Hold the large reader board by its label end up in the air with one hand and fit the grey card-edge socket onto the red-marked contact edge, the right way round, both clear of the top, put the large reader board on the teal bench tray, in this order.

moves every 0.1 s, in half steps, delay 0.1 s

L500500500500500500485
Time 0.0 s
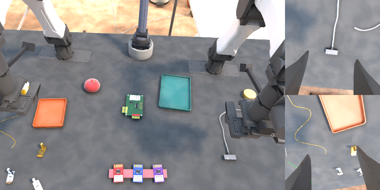C549 R426632352500600500600500493075 L574632342499600500600501494075

R513504506498500500500 L500502500498500500500
R536508515492500501500 L500508500492500501500
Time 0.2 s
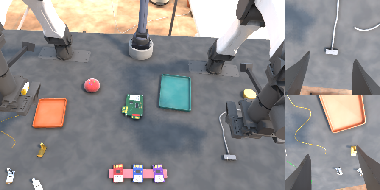C549 R426632352500600500600500493075 L574632342499600500600501494061

R561512527486500500500 L502514498486498500500
R582516534482498501500 L500518498482498499500
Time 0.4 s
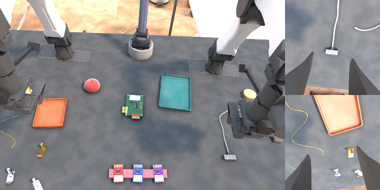C549 R430633354500600497600500493075 L574633342499600497600501494060

R593518539480498501500 L500520498480498501500
R599518544480500501500 L500520498480498501500
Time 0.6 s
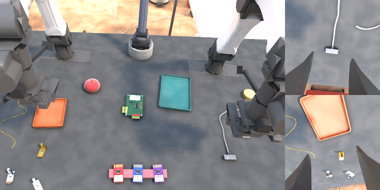C549 R438635357500600491600499494075 L574634341499600491600500494060

R601520544480500501500 L500520498478498501500
R601520544480500501500 L502520498478496501500
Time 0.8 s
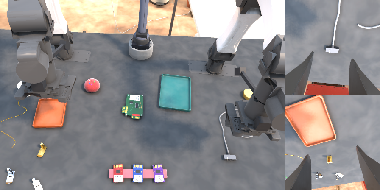C549 R448636361500599485600499495075 L574636341499599484600500494060

R599522544477500503500 L500518498478496499500
R601522544477500503500 L500518498478496499500
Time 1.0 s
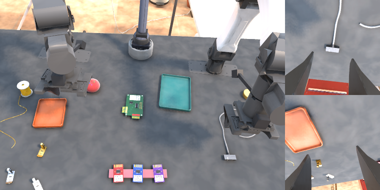C549 R457638365500598478600499495075 L574638341498597477600501495060

R603522545478500501500 L502520498478498501500
R605522545478498501500 L503522496478498501500
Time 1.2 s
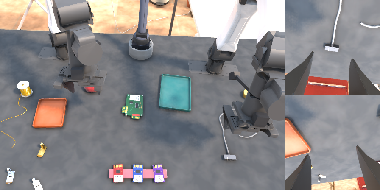C549 R467640369499596471600500496075 L575640341499596471600500496060

R603522545478498501500 L501522496478498501500
R599522542478500501500 L501520496478498501500
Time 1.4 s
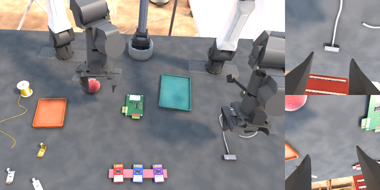C549 R477642373499593464600499497075 L575642341499593464600500496060

R597522542480500501500 L500520498480498499500
R601520544479500503500 L500520498480496499500
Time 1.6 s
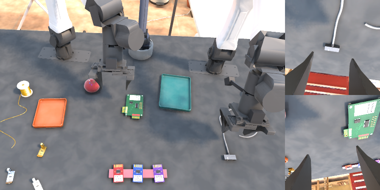C549 R486644377499591458600499497075 L574644341498591458600500497060

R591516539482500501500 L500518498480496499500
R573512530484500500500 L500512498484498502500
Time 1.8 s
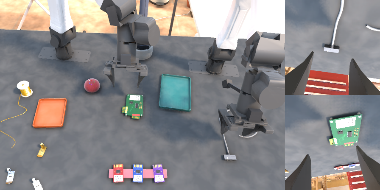C549 R495646382499588452600500498075 L574646341499588452600500498060

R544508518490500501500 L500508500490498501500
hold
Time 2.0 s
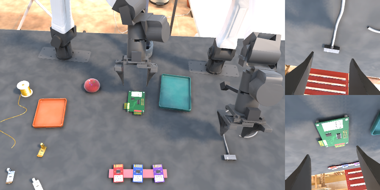C549 R501647384499586448600500498075 L574647341499586448600500498060

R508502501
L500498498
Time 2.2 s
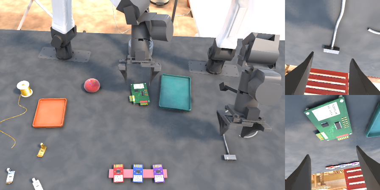C549 R503648385499585447600500498075 L574648341499585448600500498060

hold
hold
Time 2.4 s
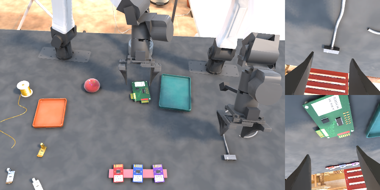C549 R503648385499585447600500498075 L574648341499585448600500498060

R503506510500496500500 L500506488494498499500
R503516523502492500500 L499514478490496501500
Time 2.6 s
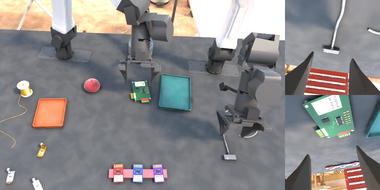C549 R503648385499585447600500498075 L574648341499585448600500498060

R505524539506488499500 L500524468488494500500
R509528550506484499500 L499530462486492500500
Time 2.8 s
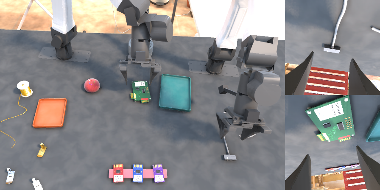C549 R503650388500586448600501501075 L574649338500583444600500499060

R511534552506482499500 L500536460486494500500
R511538548506484499500 L501538464488496498500
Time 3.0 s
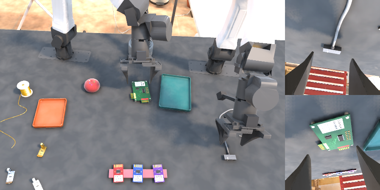C549 R504653392503587450600500506075 L574652335501580441600500502060

R507536535504488499500 L502534472
R505532519502494498500 L502526482
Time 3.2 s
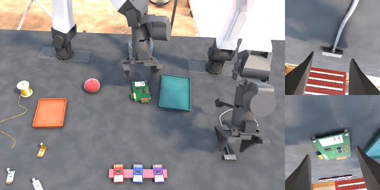C549 R505656397505588452599500511075 L574656332502578438600500502060

R503522508 L501516490
L501508496
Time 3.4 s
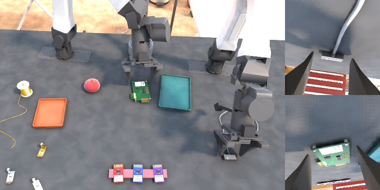C549 R505659398506588452599500513075 L574658330502578438600500502060

hold
hold
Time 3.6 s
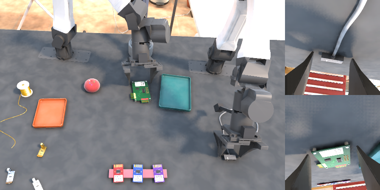C549 R505659398506588452599500513075 L574658330502578438600500502060

R500506502502500500496 L501502496500498502496
R497510504502498500460 L499504496500496502460
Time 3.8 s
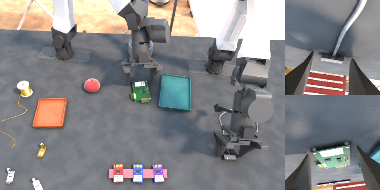C549 R505659398506588453599500513075 L574658330502578438600500503059

R499508504502498500460 L497502495498496500460
R500506502502498500490 L501500496498498500465
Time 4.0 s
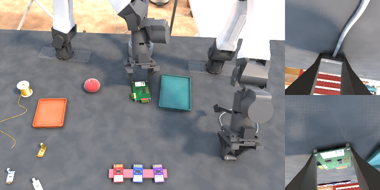C549 R505660398506588453599500513057 L574659330502578438600500504034

R500506502502500500490 L500502498
R499502504502500500490 L498498500
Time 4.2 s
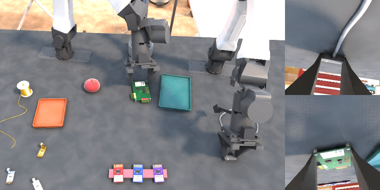C549 R505660398506588453599500513057 L574659329502578437600500504034

R499484504 L500474500
R500464502502498500500 L499450504500504500500
R508444497500486498500 L491438523500522500500
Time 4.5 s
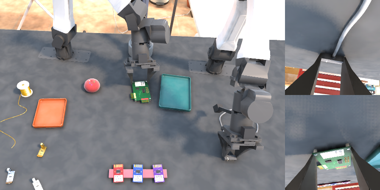C549 R505659398506588453599500513057 L574657330503578438600500504034

R519440493500470498500 L483442548500542498500
R526454489500456498500 L478460570500558498500
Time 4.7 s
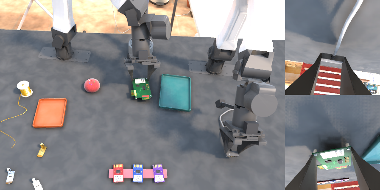C549 R505655398508588453599500516057 L574652331500578437600500500034

R530472486500446498500 L476478582500566498500
R532484484500442498500 L474488585500572498500
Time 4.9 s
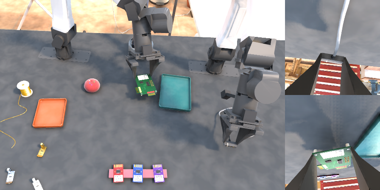C549 R507650397514588455596499529057 L572647337489578438598499482034

R535484483498440498500 L474490585500572498500
R535484483499440496500 L474490585500572498500
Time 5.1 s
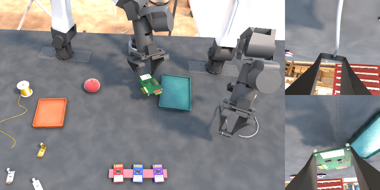C549 R510649396522589459589499546057 L570646345476578442592499460034

R535486481499440496500 L474490587500570498500
R535486481501440496500 L476490587500570498500
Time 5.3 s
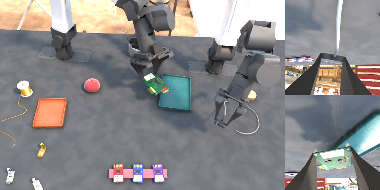C549 R513647395530588464578499562057 L567645352464578449580498440034

R537486481500442498500 L475490589500572498500
R537488483499442496500 L475488589500572498500
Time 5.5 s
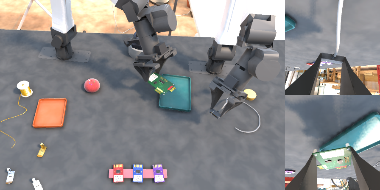C549 R516646393537588471565498576057 L565644360454579459565497424034

R536490485499440496500 L473488589500572498500
R534490485500440498500 L474486585498570500500
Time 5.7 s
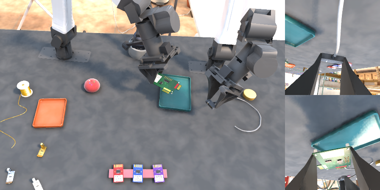C549 R519645392542588478550498587057 L563643369447579470545497411034

R532488484500442498500 L477486580498568500500
R524490487500452498500 L481490566500558500500
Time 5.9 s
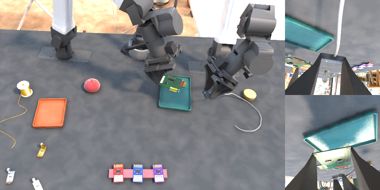C549 R522644390547587487532497595057 L561642377442580483524497403034

R516494490500466498500 L485492548500542500500
R509498495500480498500 L490494529500524500500
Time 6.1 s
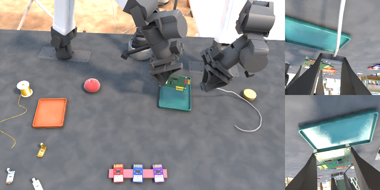C549 R525643389549587495516497599057 L559641384440580495504497400034

hold
hold
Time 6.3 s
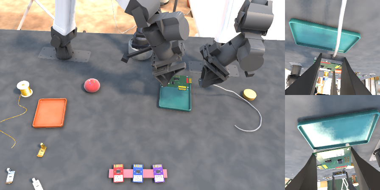C549 R526643388549587498508497600057 L558641387440580500495497400034

hold
L491502505498500500500
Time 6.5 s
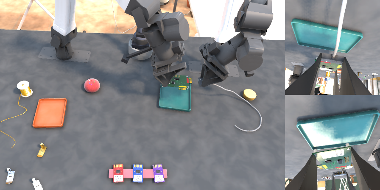C549 R526643388550587499507497600057 L558640387440580501494497400034

L483506508
L479508509498498498500
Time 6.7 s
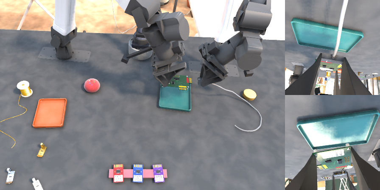C549 R526643388550587499507497600057 L557641388440580501494496400034

L481508509501496496500
L487506506
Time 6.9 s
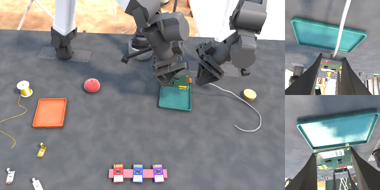C549 R526643388550587499507497600057 L555641389441581500494496400034

hold
hold
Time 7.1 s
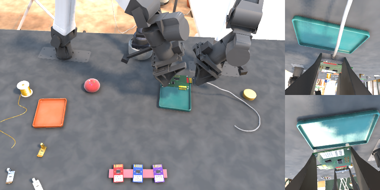C549 R526643388550587499507497600057 L554642389441581500495497400034

hold
L498498500498500500500
L496498499
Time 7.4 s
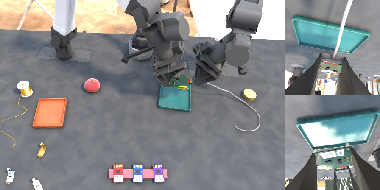C549 R526643388550587499507497600057 L554642389441581500495497400034

L490498497
L486498496500500502500
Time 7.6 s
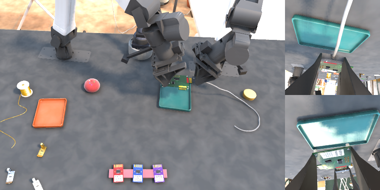C549 R526643388550587499507497600057 L553642389441581500495496400034

hold
L492498497
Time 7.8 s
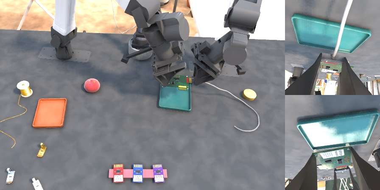C549 R526643388549587499507497600057 L552642389441581500495497400034

hold
hold
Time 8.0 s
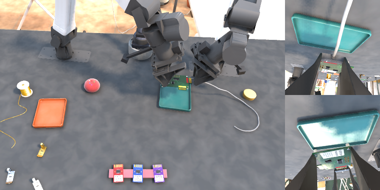C549 R525643388549587499507497600057 L552642389442581500495497400034

R515494496499498494500 L486494498499502508500
R525490491498498488500 L478492499498504514500
R540482487495498479500 L466486499499504520500
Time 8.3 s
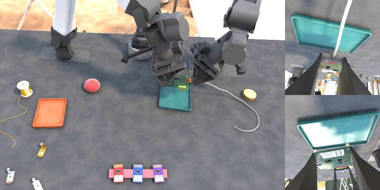C549 R526643388550587499507497600057 L552642389441581500495496400034

R557474486492496473500 L455480502500506526500
R571464480491494466500 L445472502500510532500
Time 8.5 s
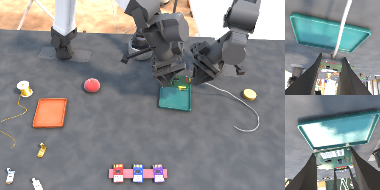C549 R526643389550586499507497600057 L551642389441581500495496400034

R584456475488494458500 L435468503501512538500
R597448473487492452500 L426462506500514542500
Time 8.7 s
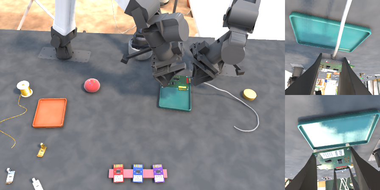C549 R526642389551586500507496600057 L551641389440580500494495400034

R607440471485492447500 L420458507500516546500
R613434469484492443500 L418454507499516548500
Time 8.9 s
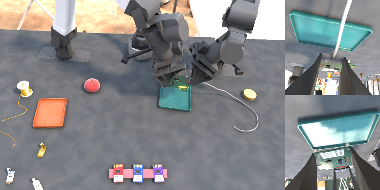C549 R527642389551586500506496600057 L550641389440580500494496400034

R618432468482492441500 L417452505499516552500
R620432466
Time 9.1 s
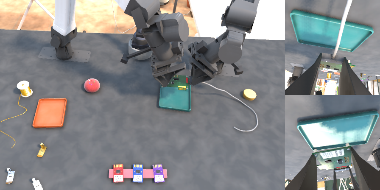C549 R527642389551586500506496600057 L549641390440580500494496400034

L419452503499518552500
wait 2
R593450471484494453500 L437464501498514540500
R566468477488496468500 L457476502500510528500
R541482481491498481500 L474486500499506518500
R516494488495502493500 L490494501499502508500
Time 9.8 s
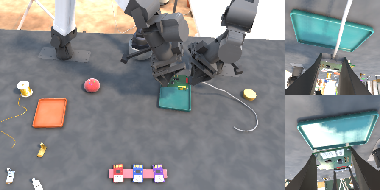C549 R526642389550586500506496600057 L549641390440580500495496400034

R495502493497502504500 L504502503500500498500
R478510501500504512500 L514506502501498492500
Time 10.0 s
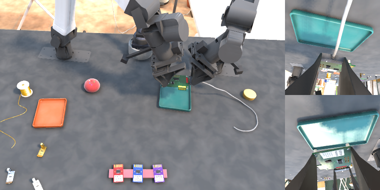C549 R526643389550587500507496600057 L550641390441581499495496400034

R475510503 L516508502501498490500
L514506502
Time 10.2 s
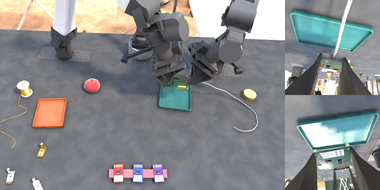C549 R525643388549587499507497600057 L550642390441581499496496400034

R477510505503502510500
hold
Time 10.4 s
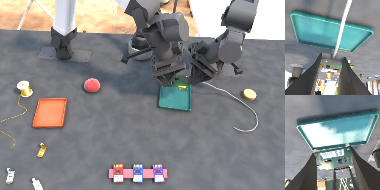C549 R525643388549587499507497600057 L550642389442581499496496400034

R477508507 L512504502501500492520
hold
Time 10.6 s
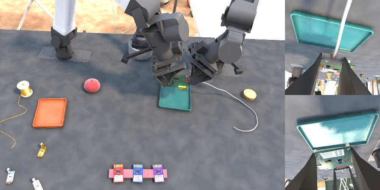C549 R525643388549587499507497600057 L550642389442581500496496400036

hold
L506502501
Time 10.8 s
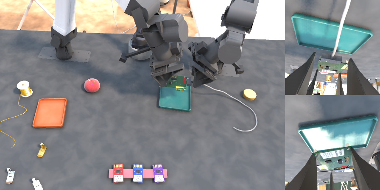C549 R523644389546589500508496600057 L551642390444583500496497400054

L506498501498500498500
L510482499
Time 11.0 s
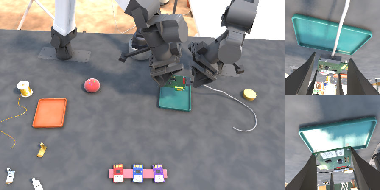C549 R523644389546589500508496600057 L551642390444583500496497400054

R496502499500502502500 L517464494500500500500
R501502504500512502500 L519448478499500504500
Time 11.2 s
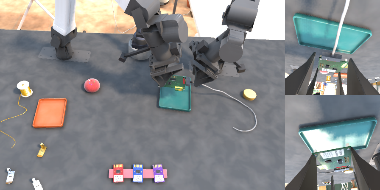C549 R523644389546589500508496600057 L552640390444583499496496400054

R507504509500526502500 L517442462
R514504512498540502500 L511454439499502504500
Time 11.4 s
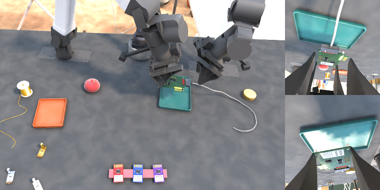C549 R523644390545589498512496599057 L554635387443582499496496400054

R520502515496548499500 L503472424
R522502515496554499500 L498486429
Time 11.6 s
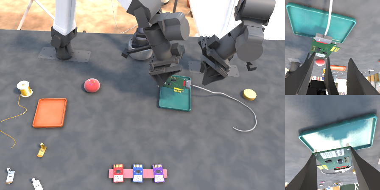C549 R524645391543590492526497597057 L555631381443582499496496400054

R524500517496556499500 L497492447
R526500520498554500500 L498496471
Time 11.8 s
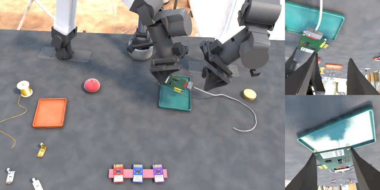C549 R526645393541590483542498591057 L555630375443582499495496400054

R526500520498554500500 L498498488500500502500
R522504519498554500500
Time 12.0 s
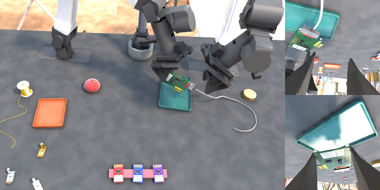C549 R528645395537589476557498582057 L555630372443582500496496400054

R522504519496556499500
R519504521496554501500
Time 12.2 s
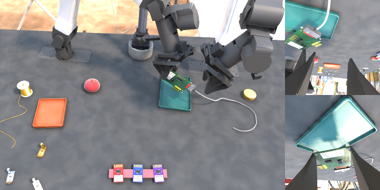C549 R530645396533589469571499571057 L555630372442582500496496400054

R519504521498554502500
R519504523498554502500
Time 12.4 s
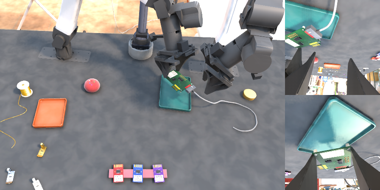C549 R532645398526589463582500557057 L555630372442582500496496400054

R519504523498556500500
R519504521498556502500
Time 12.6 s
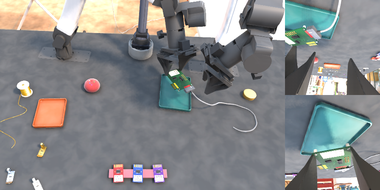C549 R534646401519589458591500542057 L555630372442582500496496400054

R519506521498556502500
R517506521496556501500
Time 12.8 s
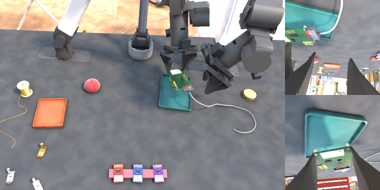C549 R536646403511589455597500525057 L555630372442582500496496400054

R515504520496552501500
R512504518498544502500
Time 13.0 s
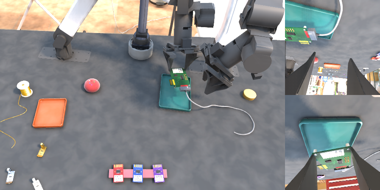C549 R538647405503588453600501507057 L555630372442582500496496400054

R508502513498532502500
R505502507498518502500
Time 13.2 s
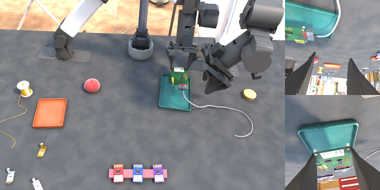C549 R539647407496588453600501494057 L555630372442582500496496400054

hold
hold
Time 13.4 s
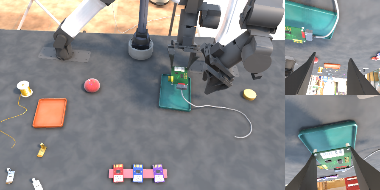C549 R540647407494588453599501489057 L555630372442582500496496400054

hold
R494520485500504500500
R490538472
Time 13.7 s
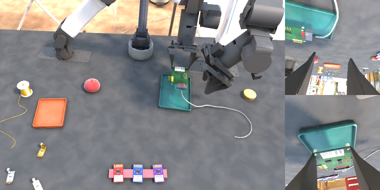C549 R540647407494588453599501489057 L555630372442582500496496400054

R490552470500504500500
R495552475
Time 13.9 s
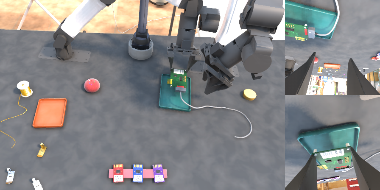C549 R539651405493588453599502487057 L555630372442582500496496400054

R498538484
R499522492
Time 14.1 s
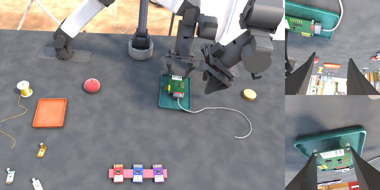C549 R538655403492588453599501486057 L555630372442582500496496400054

hold
R500506500
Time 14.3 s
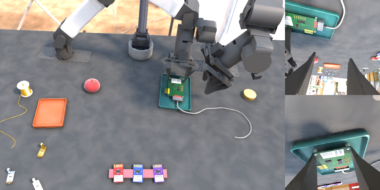C549 R538658402492588453599501486057 L555630372442582500496496400054

hold
hold
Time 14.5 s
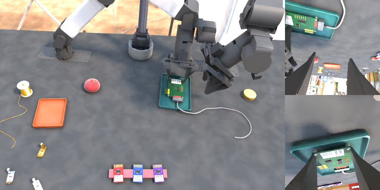C549 R538658402493588453599501486057 L555630372442582500496496400054

R500504500500500500512
hold
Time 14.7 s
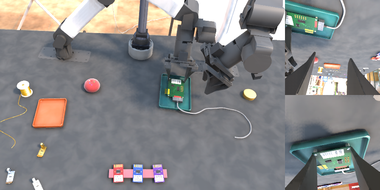C549 R538658402493588453599501486061 L555630372442582500496496400054

hold
R500502500
R500498502
R501482506
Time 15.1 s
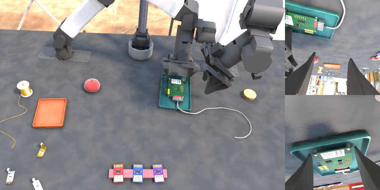C549 R538658402493588453599501486069 L555630372442582500496496400054

R498460512
R488436514
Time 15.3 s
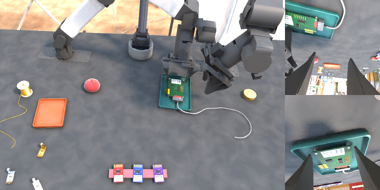C549 R538656402492588453599501486069 L555630372442582500496496400054

R476420515
R460414511
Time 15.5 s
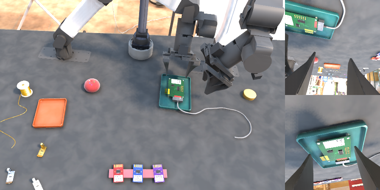C549 R537650404492588453599501486069 L555630372442582500496496400054

R453420508
R455434506
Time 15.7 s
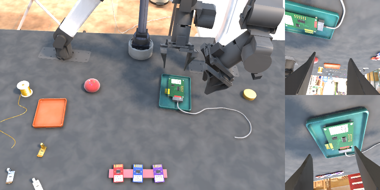C549 R533642404493588453599501486069 L555630372442582500496496400054

R465454505
R479474503
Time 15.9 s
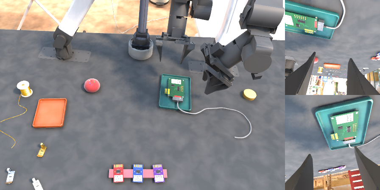C549 R529637405493588453599501486069 L555630372442582500496496400054

R490488503
hold
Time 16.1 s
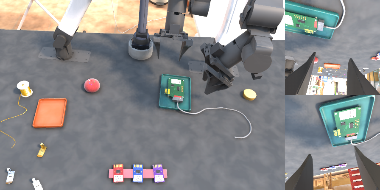C549 R528635405493588453599501486069 L555630372442582500496496400054

R496498499
hold
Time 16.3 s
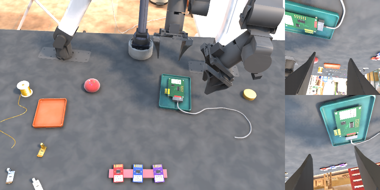C549 R528635405493588453599501486069 L555630372442582500496496400054

hold
hold
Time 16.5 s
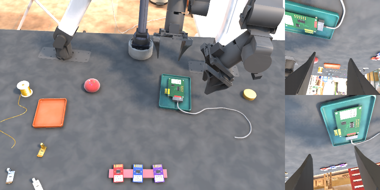C549 R527635405493588453599501486069 L555630372442582500496496400054

hold
hold
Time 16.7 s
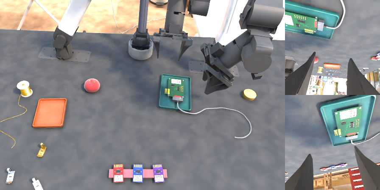C549 R527635405493588453599501486069 L555630372442582500496496400054

hold
hold
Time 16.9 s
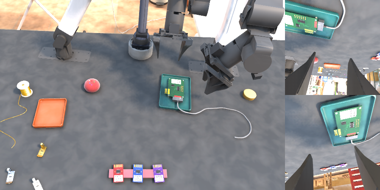C549 R527635405493588453599501486069 L555630372442582500496496400054

done
